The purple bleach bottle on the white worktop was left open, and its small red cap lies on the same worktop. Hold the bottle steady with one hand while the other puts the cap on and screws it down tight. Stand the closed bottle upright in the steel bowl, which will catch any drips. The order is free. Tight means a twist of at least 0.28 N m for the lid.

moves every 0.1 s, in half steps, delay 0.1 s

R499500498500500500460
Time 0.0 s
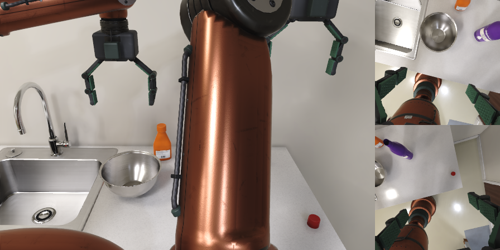C526 R563546410500600500600500500138e514506341 L457569421500600500600500500138e396521358

R503510500500494500460 L504504505503502497500
R511526501500482500460 L511514509506506495500
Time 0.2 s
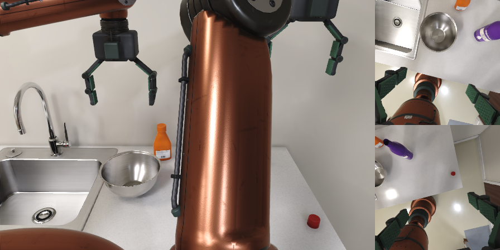C526 R563546410500600500600500501132e514506341 L457570421500600500600500500138e396521358

R521554503500462500460e494506511 L524528522512512490500
R534584505500444500460e489514520 L537544531518518484500
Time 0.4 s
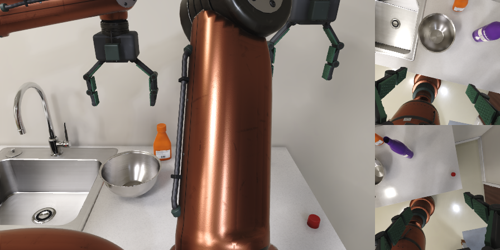C526 R564548411500600500600500506120e514506341 L458571422502600502600498498138e395521358

R542606506500430500460e480526535 L548554540523522480500
R546614508500426500460e487530537 L550560546526524478500
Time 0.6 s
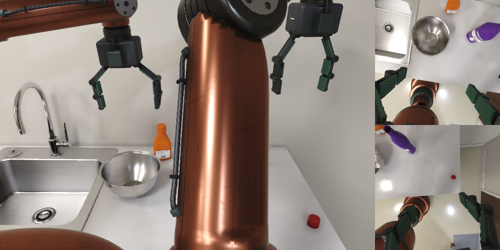C526 R567556411500600500597500524102e513506342 L462575425506600507600494492138e394522359

R545614506502424499468e493530538 L552560548529524478500
R545614506502424499500e506526532 L553558546530524480500
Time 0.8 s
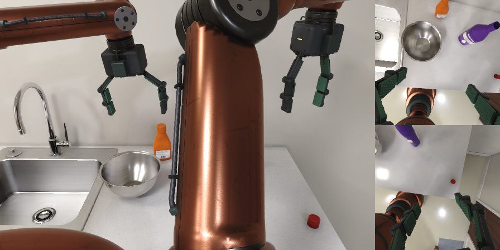C526 R572566412499600500589501545084e512509346 L466580429513598514598489484138e391524361

R546614505502422499500e510528533 L552558545531524481500
R548614506502422499500 L552558548531524481500
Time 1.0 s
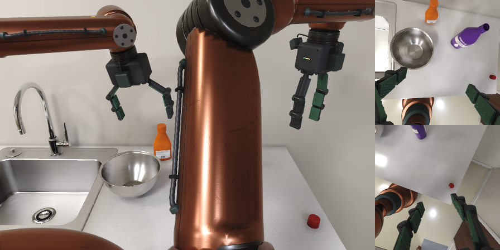C526 R575576412500600500576500564066e512512349 L471585433520596521596485476138e389526362

R546616508502422499500e527530532 L552560548531524481500
R545616506500424500500e529536533 L550560546534524481500
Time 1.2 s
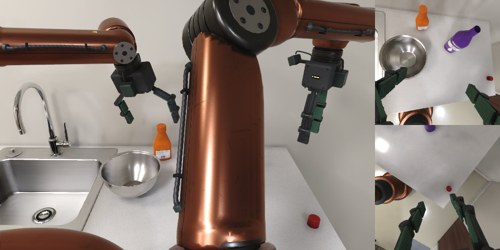C526 R580586413499600500559500581066e514514352 L475590437526592528593483468138e387528364

R545614506502424499500e524544540 L552560545535522483500
R545614506502424499500e522550544 L552560545535522483500
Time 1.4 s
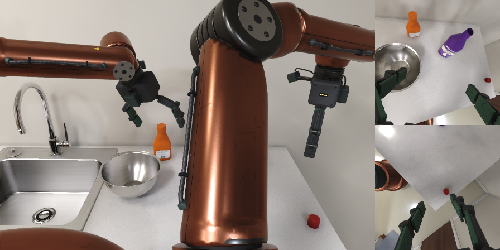C526 R583597414499600500539501592066e517517355 L480596441533588534590482460138e385531366

R543614507502422499500e517562551 L553558546537520484500
R542616506500422497500e519564550 L552558548535520486500
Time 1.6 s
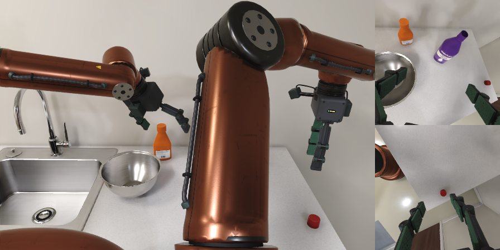C526 R588607414499600500517500599066e519521358 L484601445539582541586482452138e385534368

R541616507502422499500e517572551 L550560546536520487500
R538618504502422499500e518574548 L550558546536518487500
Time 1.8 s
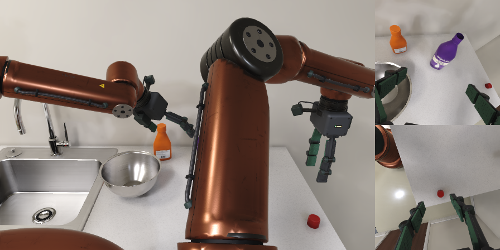C526 R591617415500600499494501600066e521527363 L489606449545576547583485446138e385536369

R535618504502422499500e518580548 L552560542539518487500
R532620504502424499500e514586546 L554560541539518487500
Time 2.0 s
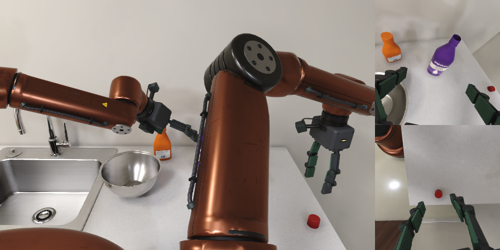C526 R595630416499600500465500594066e524537369 L494612454551568553578489439138e387543373

R524610503502430499500e502590546 L547558539535516488500
R515596503502440499500e499580538 L540548534531514490500
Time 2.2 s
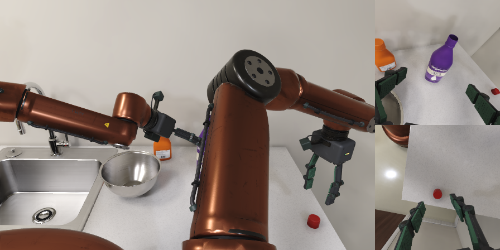C526 R597638416499600500450500586066e525541371 L498616457554562557575493435138e387548375

R508572501502452499500e498558525 L529534528525510492500
R504550499502466499500e496542517 L521522519520506493500
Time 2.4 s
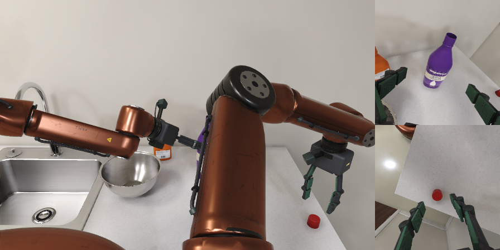C526 R599646416500600500435500576066e525549375 L501620460558556559573497431138e386559379

R502528499502480499500 L512512511
hold
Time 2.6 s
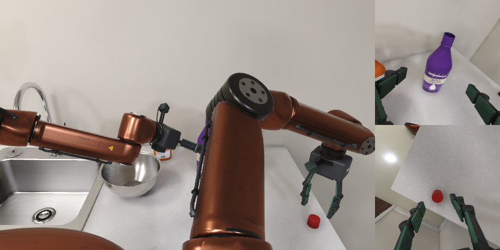C526 R599650416500600500428500569066e525553377 L503622461560552561572500430138e386566381

hold
R499498498
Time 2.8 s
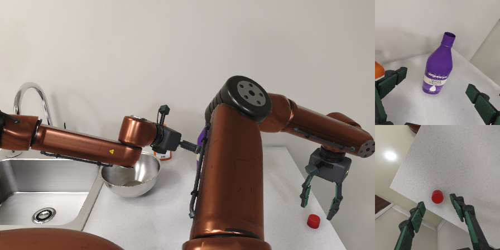C526 R599651416500600500426500567066e524554377 L503623462560550562572500430138e386570382

hold
L500500500500500500484
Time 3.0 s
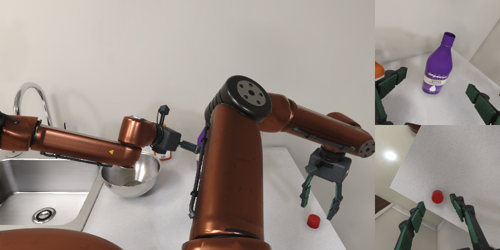C526 R599651416500600500426500568066e524554377 L503623462560550562571500430138e386570382

R500504500 L507504508
R500512500e497520508 L516512515
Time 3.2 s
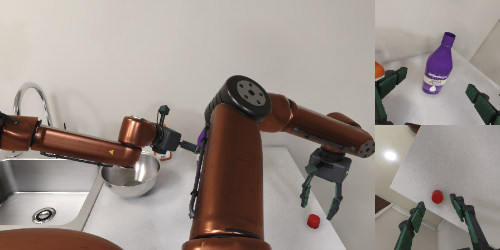C526 R599651416500600500426500568066e524554377 L503623462560550562572500430135e386570382

R500524500e492532512 L532522528502500499500
R500534500e490538513 L541532539
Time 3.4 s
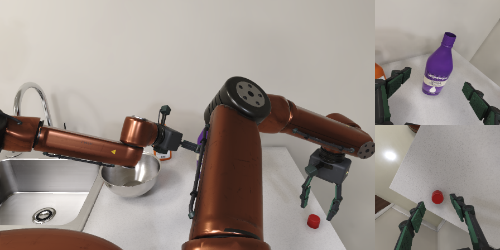C526 R599653416500600500426500568066e524557378 L506624464561550562571500430122e389572382

R500538500e495538512 L549538548
R499540498e501532510 L550538549
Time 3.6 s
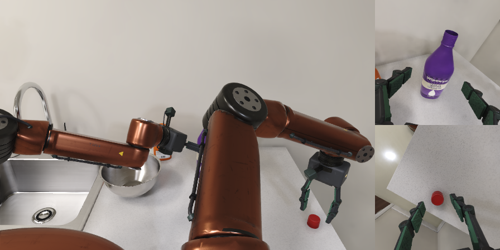C526 R599655416500600500426500568066e523558379 L509627467561550562571500430122e392574383

R499536498 L546536545
R499532498500500500460e502528509 L541530539501500502460
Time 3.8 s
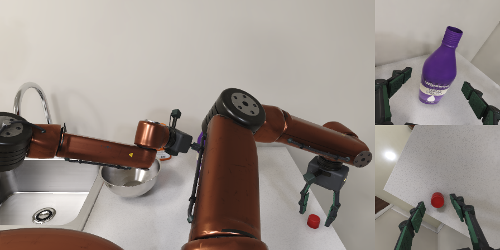C526 R599659416500600500426500568066e523562380 L513630472561550562571500430122e399577383

R500522500500500500460e500522506 L529522531500500500460
R499516498500500500460e497520505 L520514520502500499460
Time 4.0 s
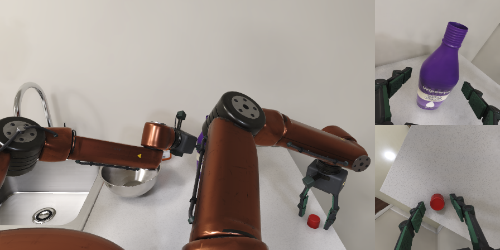C526 R599662416500600500426500568064e523563380 L517633475561550562571500430122e405579382

R498508501500500500460e498508501 L510506512
R499504498500500500460
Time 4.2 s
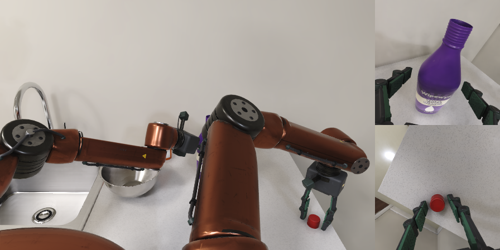C526 R599663416500600500426500568049e523565381 L519634477561550562571500430120e410580382

R499500498500500500460 L501500502501500502460
R502498499500500500464 L500500500501498502460
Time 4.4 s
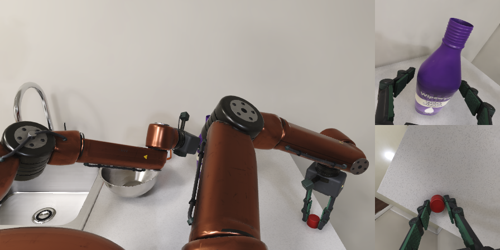C526 R599663416500600500426500568035e523566381 L519635477561549562571500430106e411582381

R500498500 L500498500500500500460
L499498498500500500460
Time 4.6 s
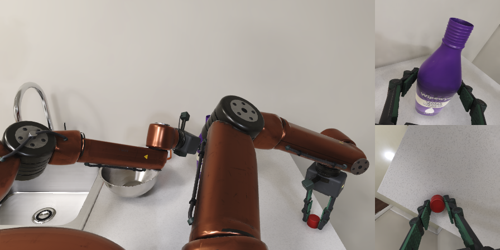C526 R599663416500600500426500568034e523566381 L519635477561550562571501430086e411582381

L499498498500500500460
L499498498500500500490
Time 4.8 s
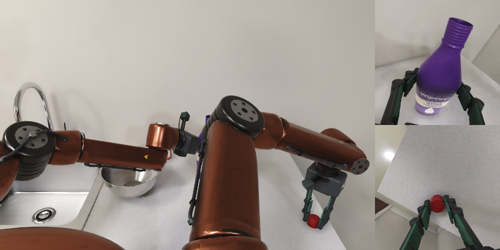C526 R599663416500600500426500568034e523566381 L519635477561550562571501430086e411581381

L499498498500500500490
L499498498500500500490
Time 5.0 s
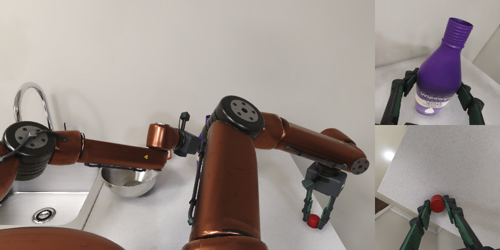C526 R599663416500600500426500568034e523566381 L519635477561550562571501430086e411582381

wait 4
R499498498
hold
hold
R499484498 L496484498
R499468498500498500500 L495468494
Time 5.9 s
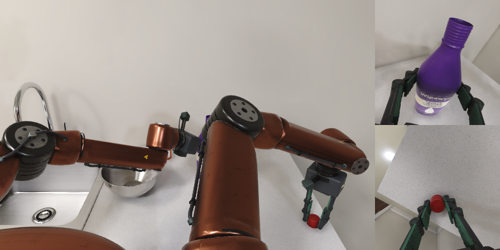C526 R599663416500600500426500568034e523566381 L519635477561550562571501430086e411582381

R493442501500484500500 L491450474
R483424502500468500500 L485440449
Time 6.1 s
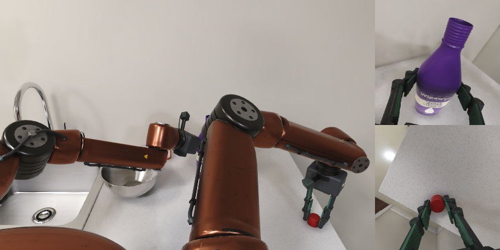C526 R599662417500600500426500567034e522565381 L519634477561550562571500430086e411580381

R467408510500448500500 L479454420e424462507
R452402518500436500500 L474470406
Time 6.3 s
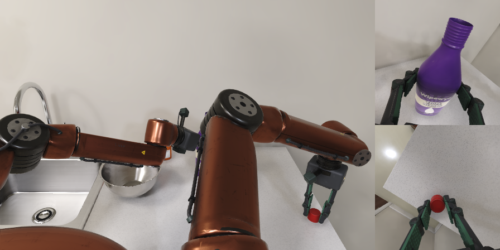C526 R598656417500600500421500562034e521561380 L518629474560550562572501430086e407576382

R439402524498426501500 L472488397
R436402526500424500500 L475496400
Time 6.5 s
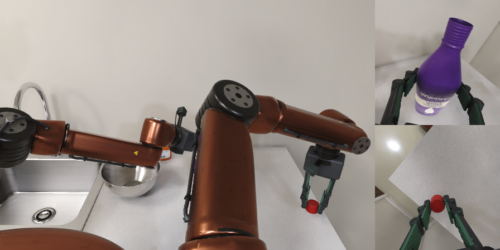C526 R595648418500600500411500546034e518556378 L516626466560550563572501430086e400574382

R433402526500424500500 L478510413
R434402525500426500500e465432469 L484524429
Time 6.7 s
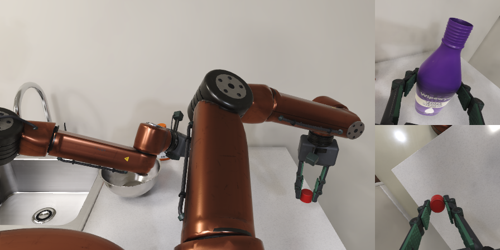C526 R589639421500600500403500525034e514550376 L513626458560550563572501430086e393574383

R433404526498426501500 L489534457
R431406528498426501500 L495532478
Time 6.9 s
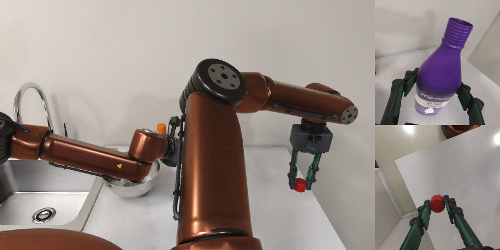C526 R582629423500600500400501497034e509541372 L511629450560550562572501430086e388578383

R431406528498424501500 L498524494
R430406529500424500500 L500516497
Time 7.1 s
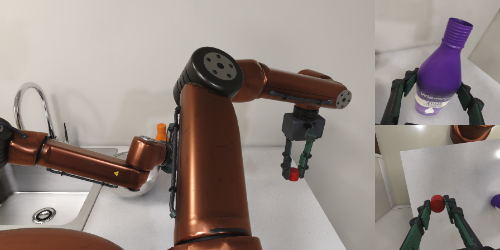C526 R578623425500600500402500480034e508539371 L511631449560550562572501430086e388579383

R427410529500424500500e465472480 L500510497
R421416531500426500500e463480484 L500506497
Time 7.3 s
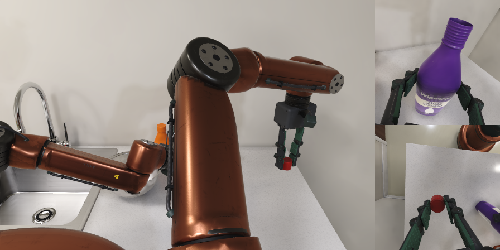C526 R570612429501600500412500453034e504533367 L511634449561550562571500430086e388581383

R415424533498426501500e460492490
R409430536498426501500e464496492
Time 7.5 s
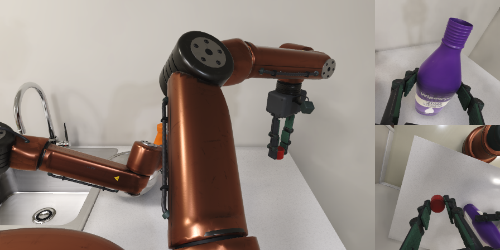C526 R565607431501600500421501439034e502533367 L511635448561550562571501430086e388582383

R406440538500424503500e465498490
R401450541501426502500e461508497
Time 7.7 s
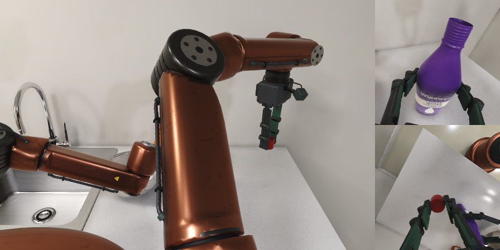C526 R557601434501600500437500422034e499532366 L511635448561550562571501430086e388582383

R396460542501426502500e465508499
R395470543500426500500e467512502
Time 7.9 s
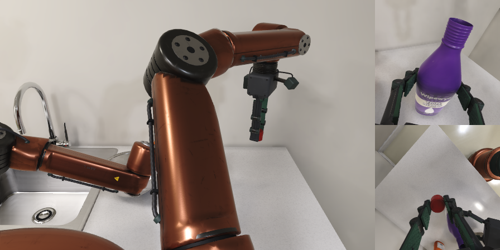C526 R549596438500600500456500410034e496532365 L511635448561549562571501430086e388582383

R393480545498424501500e470522505
R393488545498426501500e474524507
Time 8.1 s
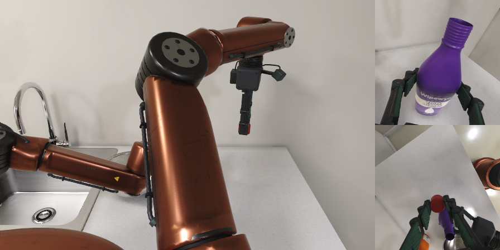C526 R538593442501600500483500401034e491534366 L511635448561549562571501430086e388582383

R404496538500434503500
R418500534501446502500
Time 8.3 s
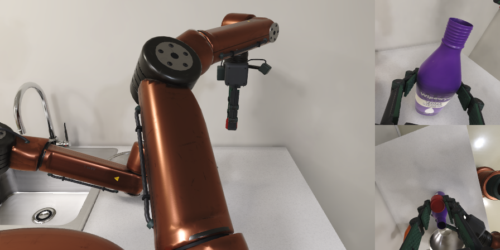C526 R531592445501600499500499400034e490535366 L511635448561550562571501430086e388582383

R443502523501462502500
R462502514501474502500
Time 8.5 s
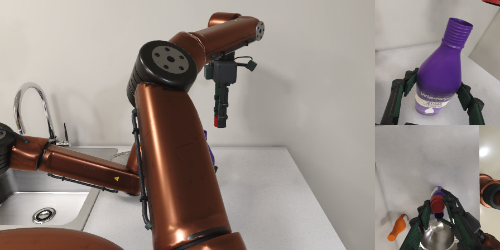C526 R523592449501600499518499402034e489537367 L511635448561549562571501430086e388582383

R480500507
hold
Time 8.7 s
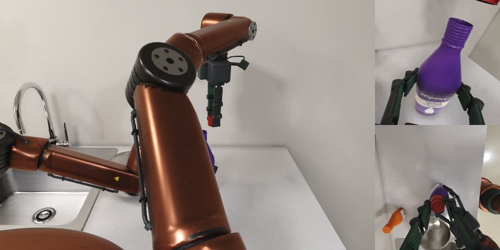C526 R519592450500600500528500404034e488537367 L511635448561550562571501430086e388582383

hold
hold
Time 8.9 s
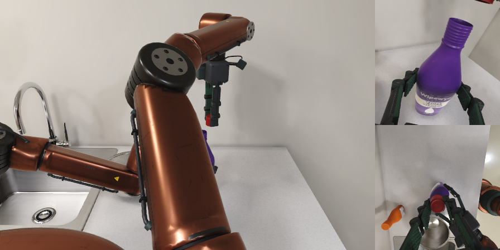C526 R518592451500600500529500404034e488537367 L511635448561549562571501430086e388582383

R479502491
R463506484
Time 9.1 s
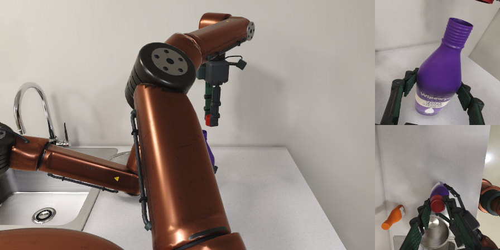C526 R518592451500600500529500404034e488537367 L511635448561550562571501430086e388582383

R456514483
R468522488e458512491
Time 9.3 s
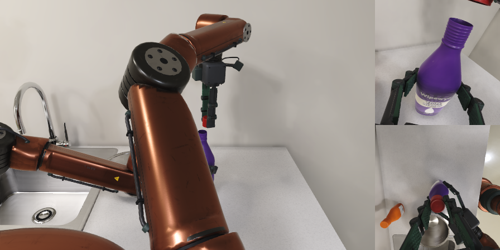C526 R514593449500600500529500404034e485537366 L511635448561549562571501430086e388582383

R483524493e469520501 L499500498
R496522498e478524505
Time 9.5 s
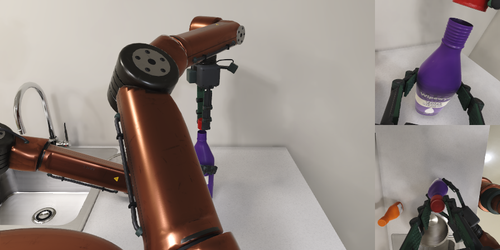C526 R511595448500600500529500404034e481537365 L511635448561549562571501430086e388582383

R499516498
R499512498
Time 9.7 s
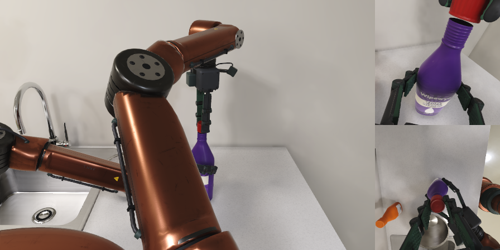C526 R511597448500600500529500404034e479539365 L511635448561549562571501430086e388582383

R499510498
R500508500
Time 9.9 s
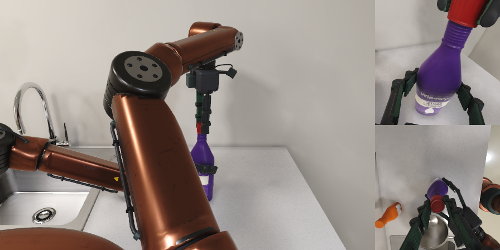C526 R511598448500600500529500404034e478541365 L511635448561550562571501430086e388582383

R500504500
hold
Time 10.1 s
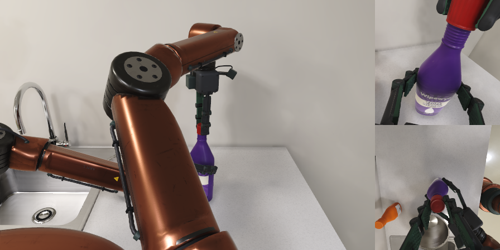C526 R511599448500600500529500404034e478541365 L511635448561549562571501430086e388582383

hold
R502506499
R500514500
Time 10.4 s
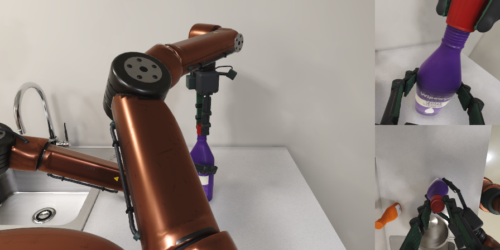C526 R511599448500600500529500404034e478541365 L511635448561549562571501430086e388582383

R500520500
R500522500
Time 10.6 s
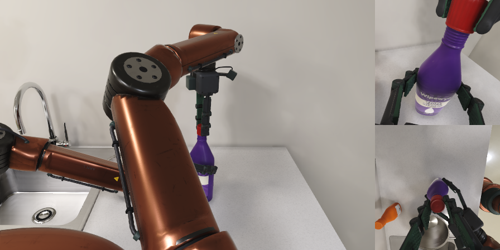C526 R511600448500600500529500404034e478542366 L511635448561550562571501430086e388582383

R500518500
R500512497500502500500
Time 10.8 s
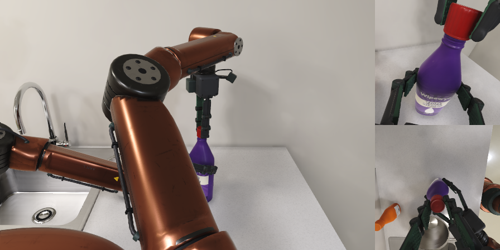C526 R511602448500600500529500404034e477542366 L511635448561550562571501430086e388582383

R502506499500518500500
R502502499500540500500
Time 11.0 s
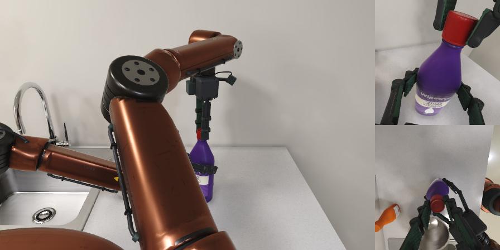C526 R511603448500600500529500404034e477542366 L511635448561549562571501430086e388582383

R502504499500576500500
R502504499500604500500
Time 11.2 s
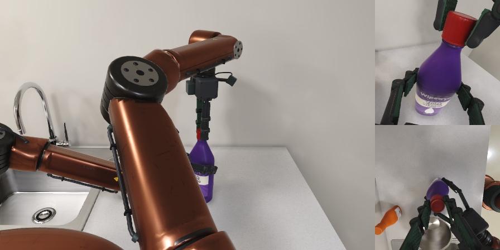C526 R511603448500600500520500402034e476543366 L511635448561549562571501430086e388582383

R502504499500624500500
R502504499499630498500
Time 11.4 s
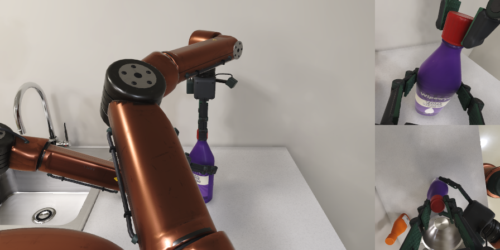C526 R511603448500600500483500401034e475545367 L511635448561549562571501430086e388582383

R502504499500632500500
R502504499500632500500
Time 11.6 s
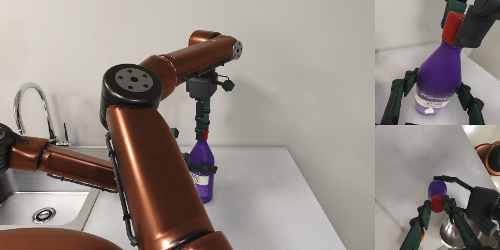C526 R511603448500600500447500415034e474548367 L511635448561549562571501430086e388582383

R502504499500632500500
R502504499499632498500e494520505
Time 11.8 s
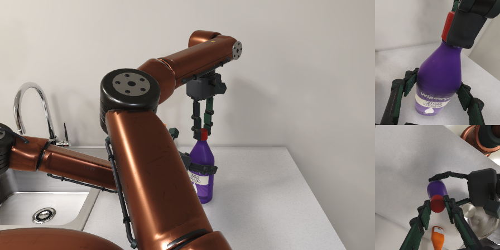C526 R511603448500600500425500434034e474549367 L511635448561549562571501430086e388582383

R502504499499634498500
R502504499500634500500
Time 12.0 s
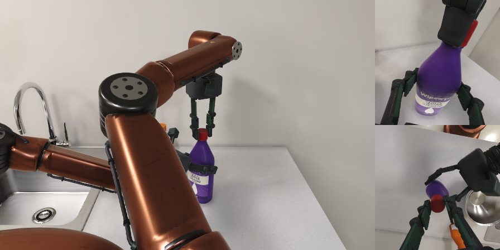C526 R511603448500600500405500467034e473551368 L511635448561549562571501430086e388582383

R502504499500634500500
R502504499500632500500
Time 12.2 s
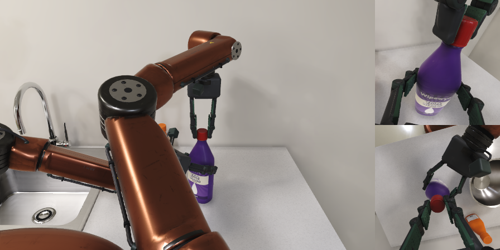C526 R511603448500600500401500517034e472553369 L511635448561549562571501430086e388582383

R500504500499632498500
R500504500500632500500e497516505
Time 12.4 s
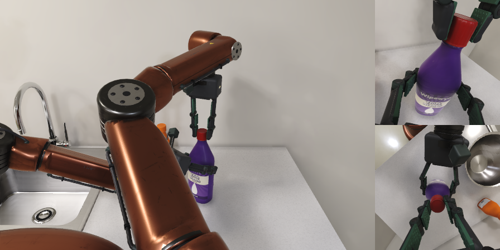C526 R511603448500600500415500553034e472555369 L511634448561549562571501430086e388582383

R500504500500632500500
R502504499500632500500
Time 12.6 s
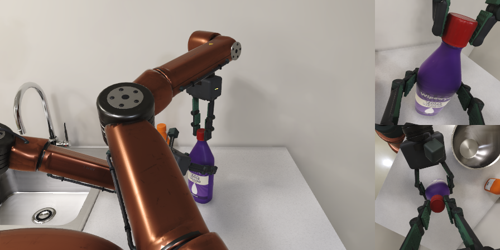C526 R511604448500600500434500575034e472556369 L511635448561549562571500430086e387582383

R502504499500632500500
R502504499500632500500
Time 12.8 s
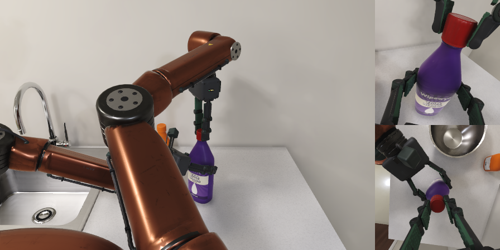C526 R511604448500600500468500595034e472557370 L511635448561549562571501430086e387582383

R500504500500634500500e498512504
R500504500500632500500
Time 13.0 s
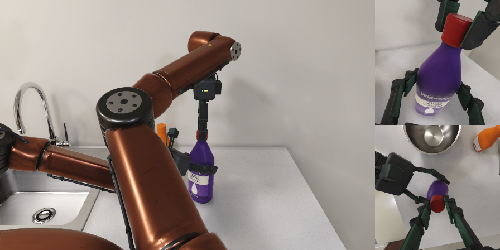C526 R511604448500600500507500600034e472558370 L511635448561549562571501430086e387582383

R500504500499620498500
R502504499500606500500e497496497
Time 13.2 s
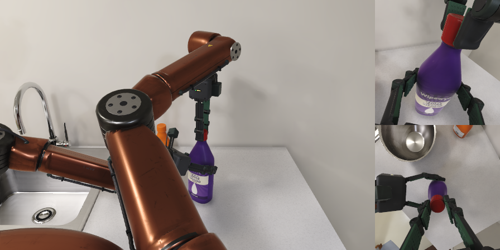C526 R511604448500600500545500589034e472559370 L511635448561549562571500430086e387582383

R502502499500588500500e500488497
R502502499500572500500
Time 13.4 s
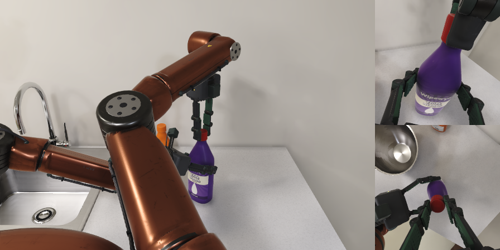C526 R511604448500600500576500565034e471558370 L511635448561549562571500430086e387582383

R503502500500552500500
R500502500500536500500
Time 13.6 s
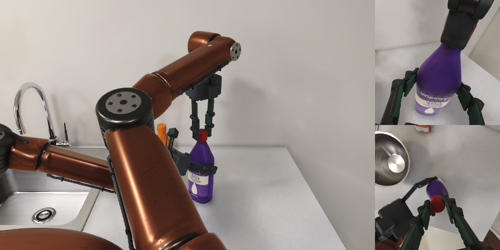C526 R511604448500600500585500552034e472558370 L511635448561549562571501429086e387582383

hold
hold
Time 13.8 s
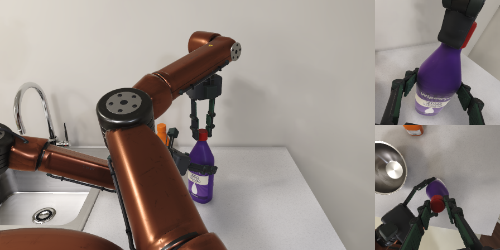C526 R511604448500600500591500541034e472558370 L511635448562549561570500429086e387582383

hold
R502502499500504500500
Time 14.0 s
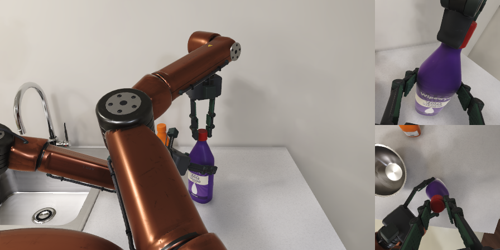C526 R511604448500600500592500539034e472558370 L511635448562549561570500429086e387582383

hold
R502502499500504500520
hold
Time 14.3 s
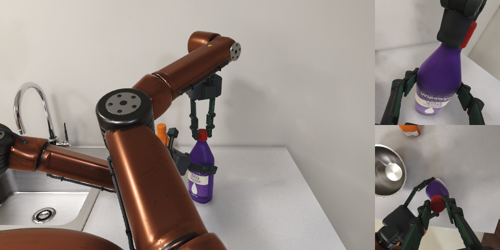C526 R511604448500600500592500539034e471558370 L511635448562549561570500429086e387582383

hold
hold
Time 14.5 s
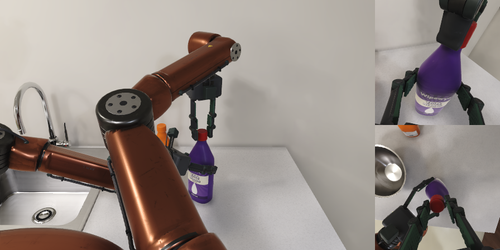C526 R511604448500600500592500538046e471559370 L511635448561549562571500430086e387582383

hold
hold
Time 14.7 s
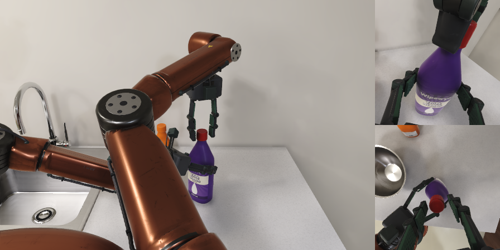C526 R511604448500600500593500538054e471559370 L511635448561549562571500430086e387582383

R500496500500500500504
R500480500
R503458500
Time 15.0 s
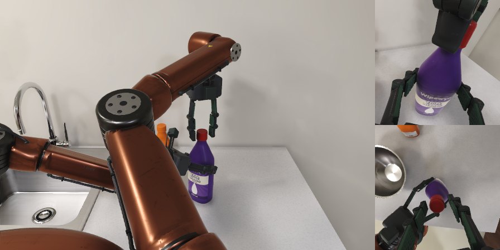C526 R511604448500600500593500538054e471559370 L511635448561549562571500430086e387582383

R519426494e532444494
R539408487e546426492
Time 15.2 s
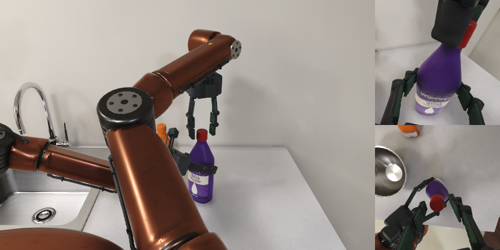C526 R511602448500600500593500538058e472557370 L511635448561549562571500430086e387582383

R574418476e552428492
R603446469
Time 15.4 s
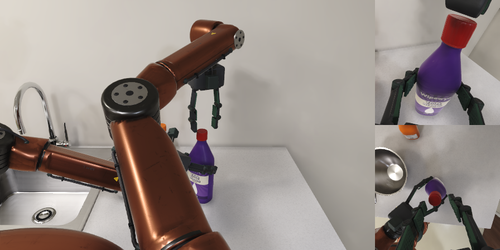C526 R514594448500600500593500538058e476551369 L511635448561549562571500430086e387582383

R623472465
R630480464 L500496500
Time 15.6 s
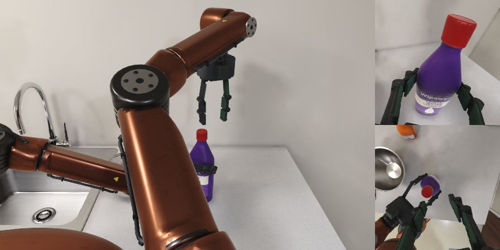C526 R521588445500600500593500538058e480546369 L511635448561549562571500430086e387582383

R630482461 L500480500e502478499
R628482461 L500456500e503458497
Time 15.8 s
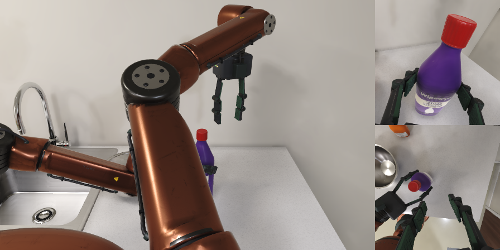C526 R533586442499600500593500538058e485545370 L511635448561549562571500430086e387582383

R613484466 L500412500e501420492
R594486469 L499378498e498394486
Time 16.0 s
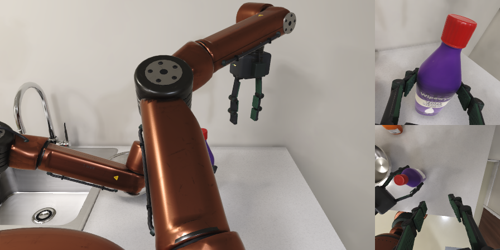C526 R544585439499600500593501538058e491543371 L511633449561550562571500430086e388580383

R567490477 L495360497e497384479
R544492483 L483362499e486386472
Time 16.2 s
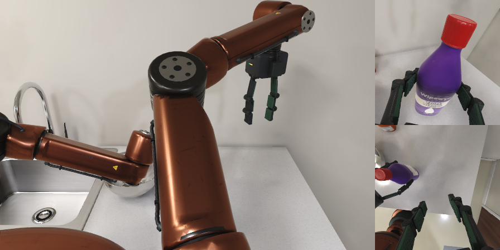C526 R553584436499600500593501538058e496541371 L511624449561550562571500430086e387572382

R522496492 L450384506e462408472
L417410514e429428469
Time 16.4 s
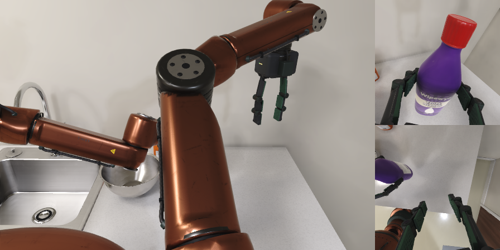C526 R558583435499600500593501538058e499541371 L510612448561550562571500430086e387561380

L384446518e401458471
L368474519e391480472
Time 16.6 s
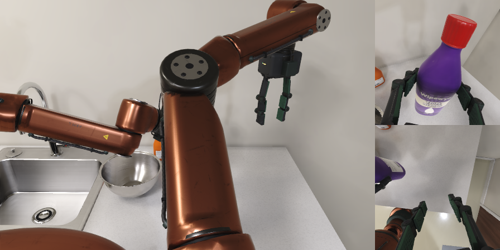C526 R560583435499600500593501538058e500541371 L505604449560550562571500430086e382554377

L361494519e386492469
L362498521e391496465
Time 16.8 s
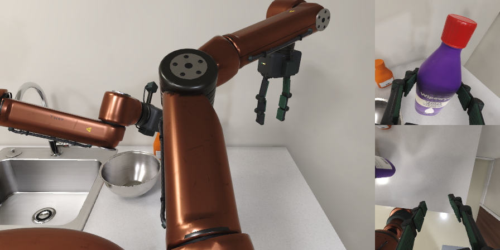C526 R559583435500600500593500538058e500541371 L491600451561550562571500430086e368551374

L362498521e397494460
L363498518e403492454
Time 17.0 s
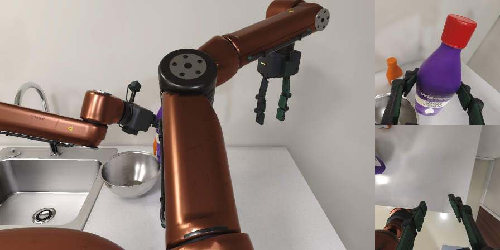C526 R559583435500600500593500538058e500541371 L482601453561550562571500430086e363551372

L363502518e409494452
L367510517e418500454
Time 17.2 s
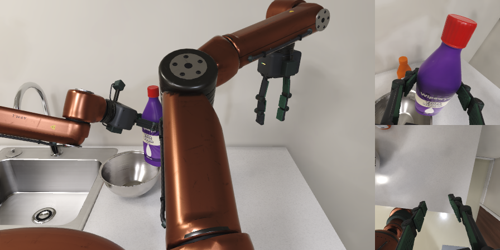C526 R559583435500600500593500538058e500541371 L470600455561550562571500430086e355550368

L394530515e433518468
L426546509e450538485
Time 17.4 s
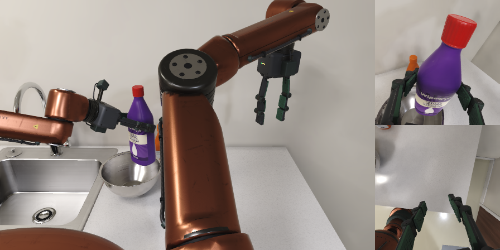C526 R559583435500600500593500538058e500541371 L458601456561550562571500430086e347550364

L463550503e470544499
L484538500e487538506
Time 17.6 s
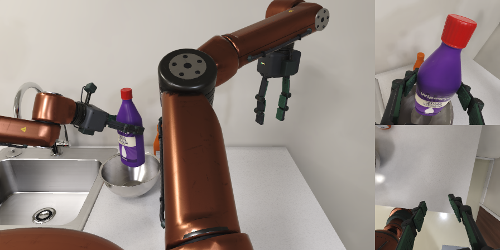C526 R559583435500600500593500538058e500541371 L450605457561550562571500430086e342553362

L496520498e493522504
Le500508503
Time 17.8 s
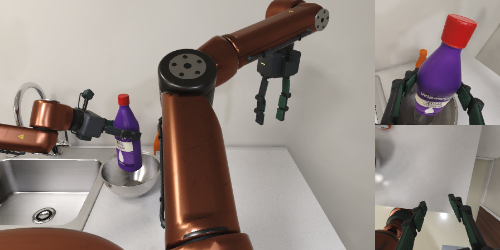C526 R559583435500600500593500538058e500541371 L449610458561550562571500430086e340558363

hold
hold
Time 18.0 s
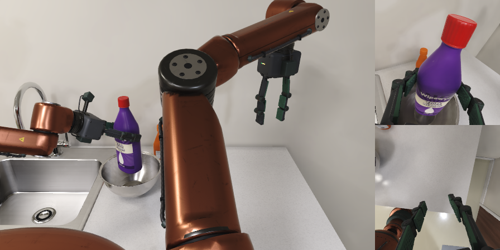C526 R559583435500600500593500538058e500541371 L449611458561550562571500430086e340558363

hold
hold
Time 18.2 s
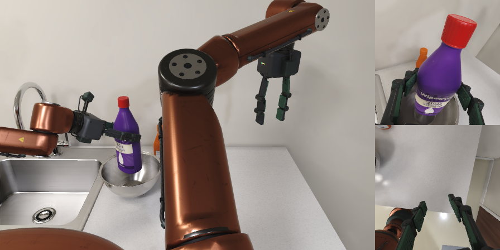C526 R559583435500600500593500538058e500541371 L449611458561550562571500430086e340558363

hold
L500494497
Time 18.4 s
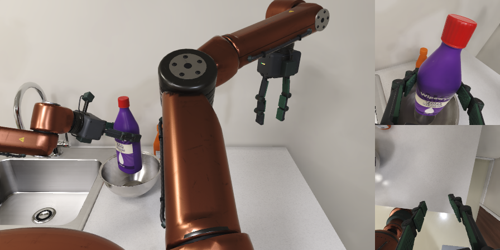C526 R559583435500600500593500538058e500541371 L449611458561550562571500430086e340558363

R500498497
hold
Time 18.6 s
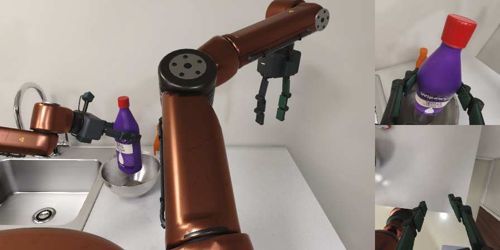C526 R559583435500600500593500538058e500541371 L449611458561550562571500430086e340558363

hold
R500498497 L500516497
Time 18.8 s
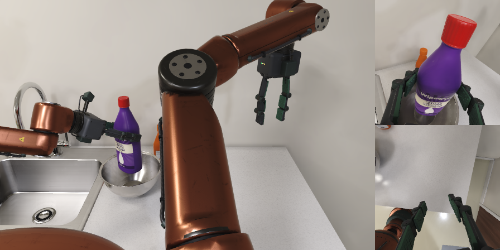C526 R559583435500600500593500538058e500541371 L449610458561550562571500430086e340558363

L500538497
L500566497
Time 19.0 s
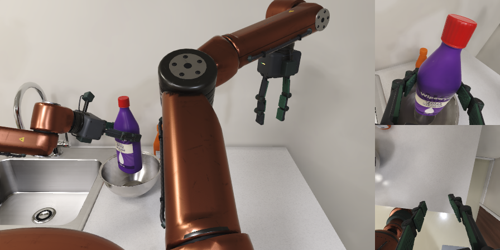C526 R559583435500600500593500538058e500541371 L449611458561550562571501430086e340558363

L500580497
L500582497
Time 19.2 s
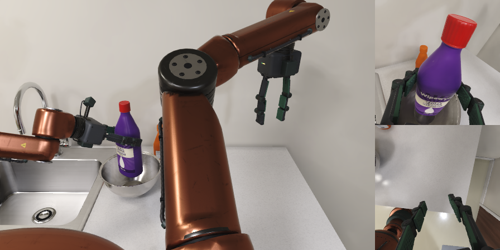C526 R559583434500600500593500538058e500541371 L449616458560550562571501430086e339563364

R500498497 L502574496
L502556496
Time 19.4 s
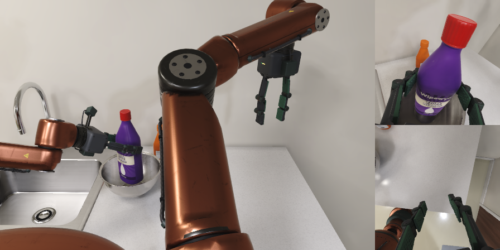C526 R559583435500600500593500538058e500541371 L449626458561550562571501430086e338575366

L502538496
L502522496
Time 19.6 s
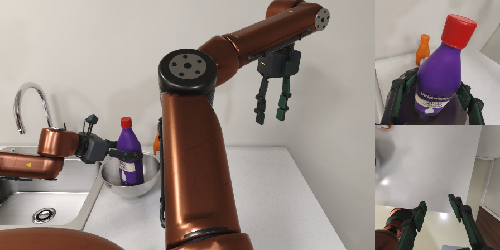C526 R559583435500600500593500538058e500541371 L449631458561550562571501430086e338579367

L500514497
L500510497
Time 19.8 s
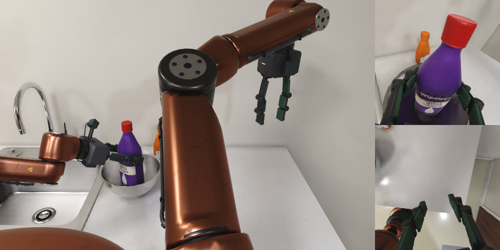C526 R559583435500600500593500538058e500541371 L449633458561550562571500430086e338580367

L499506498
hold
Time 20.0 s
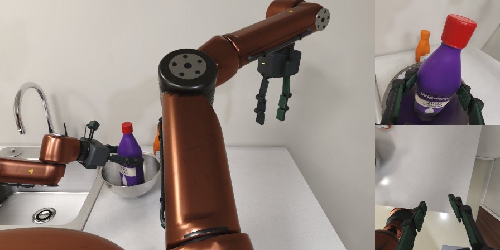C526 R559583434500600500593500538058e500541371 L449633458561549562571500430086e338581367

hold
hold
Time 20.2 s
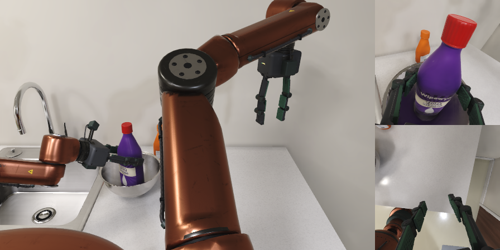C526 R559583434500600500593500538058e500541371 L449634457561549562571500430086e338581367

L499498498500500500500
hold
hold
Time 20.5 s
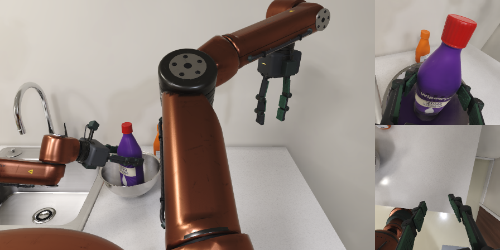C526 R559583434500600500593500538058e500541371 L449634457561549562571500430086e338581367

hold
L499496498
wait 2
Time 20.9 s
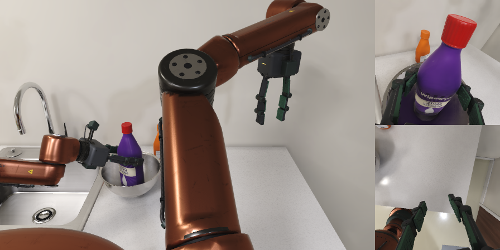C526 R559583434500600500593500538058e500541371 L449633457561549562571500430086e338581367

hold
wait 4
L500500497500500500524
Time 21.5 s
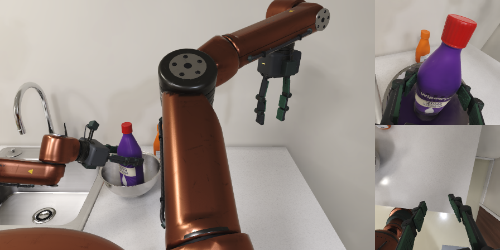C526 R559583434500600500593500538058e500541371 L449633458561549562571500430086e338581367

L500502497
L500506497
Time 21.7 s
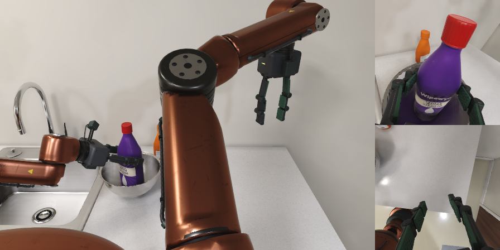C526 R559583434500600500593500538058e500541371 L449633458561549562571500430088e338581367

L499510498
hold
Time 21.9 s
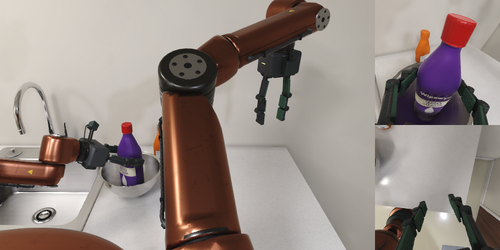C526 R559583434500600500593500538058e500541371 L449634457561549562571500430103e338581367

L500502500
L500498497500500500518
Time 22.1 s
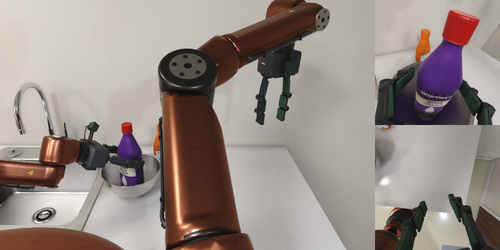C526 R559583434500600500593500538058e500541371 L449635457561549562571500430110e338582367

L491488487
L479476476
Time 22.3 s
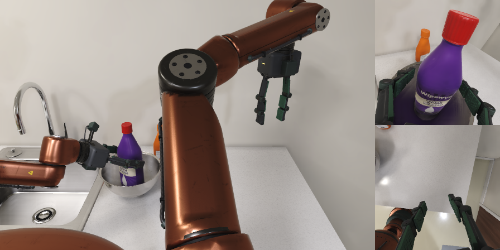C526 R559583434500600500593500538058e500541371 L449634457561549562571500430112e338582367

L462460462
L451450450
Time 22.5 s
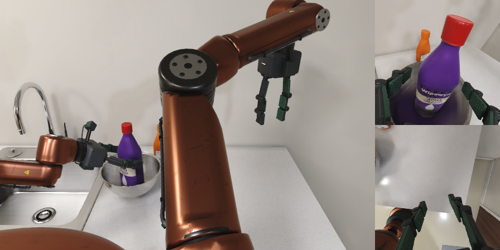C526 R559583434500600500593500538058e500541371 L447632455561549562571500430127e336581366

L443444443
L443442440
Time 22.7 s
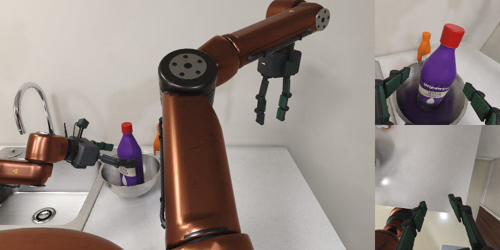C526 R559583434500600500593500538058e500541371 L441627449561549562571500430128e329575359

L447444445
L453450451
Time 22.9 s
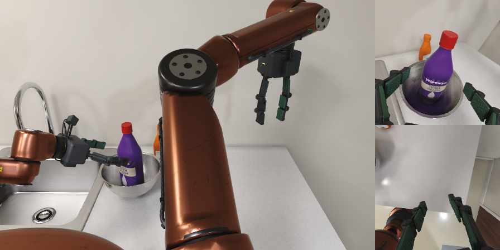C526 R559583434500600500593500538058e500541371 L438623445561549562572500430128e327573357

L463462463
L474474473
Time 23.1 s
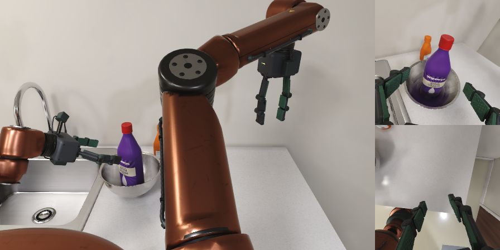C526 R559583434500600500593500538058e500541371 L433618441561549563572500430128e321567349

L487486485
hold
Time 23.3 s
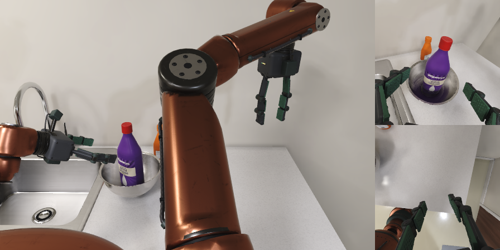C526 R559583434500600500593500538058e500541371 L431616439561549562571500430128e320566348

hold
hold
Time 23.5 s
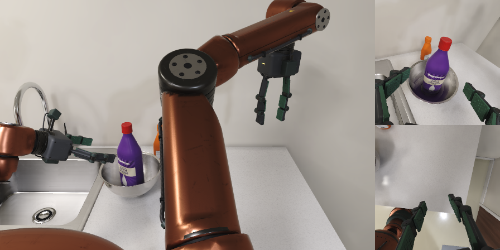C526 R559583434500600500593500538058e500541371 L431616439561549562571500430128e320565347

hold
hold
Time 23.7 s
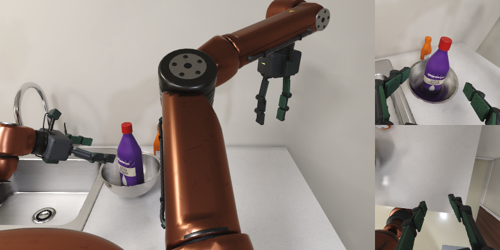C526 R559583434500600500593500538058e500541371 L431616439561549562571500430128e320565347

hold
L500500500
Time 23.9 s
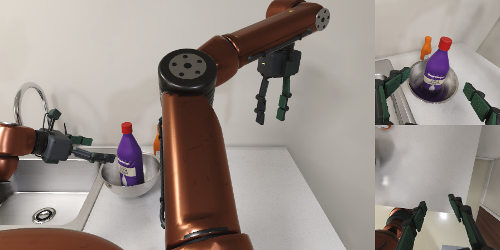C526 R559583434500600500593500538058e500541371 L431616439561549562571500430128e320565347

hold
hold
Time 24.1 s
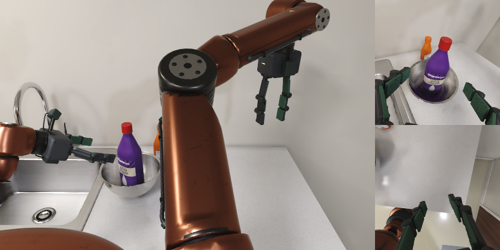C526 R559583434500600500593500538058e500541371 L431616439561549562571500430128e320565347

hold
hold
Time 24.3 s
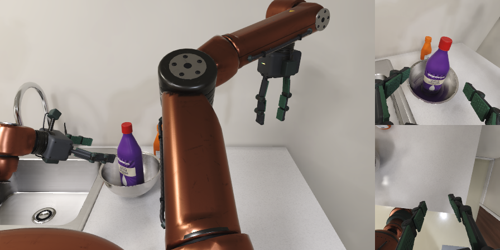C526 R559583434500600500593500538058e500541371 L431616439561549562571500430128e320565347

done
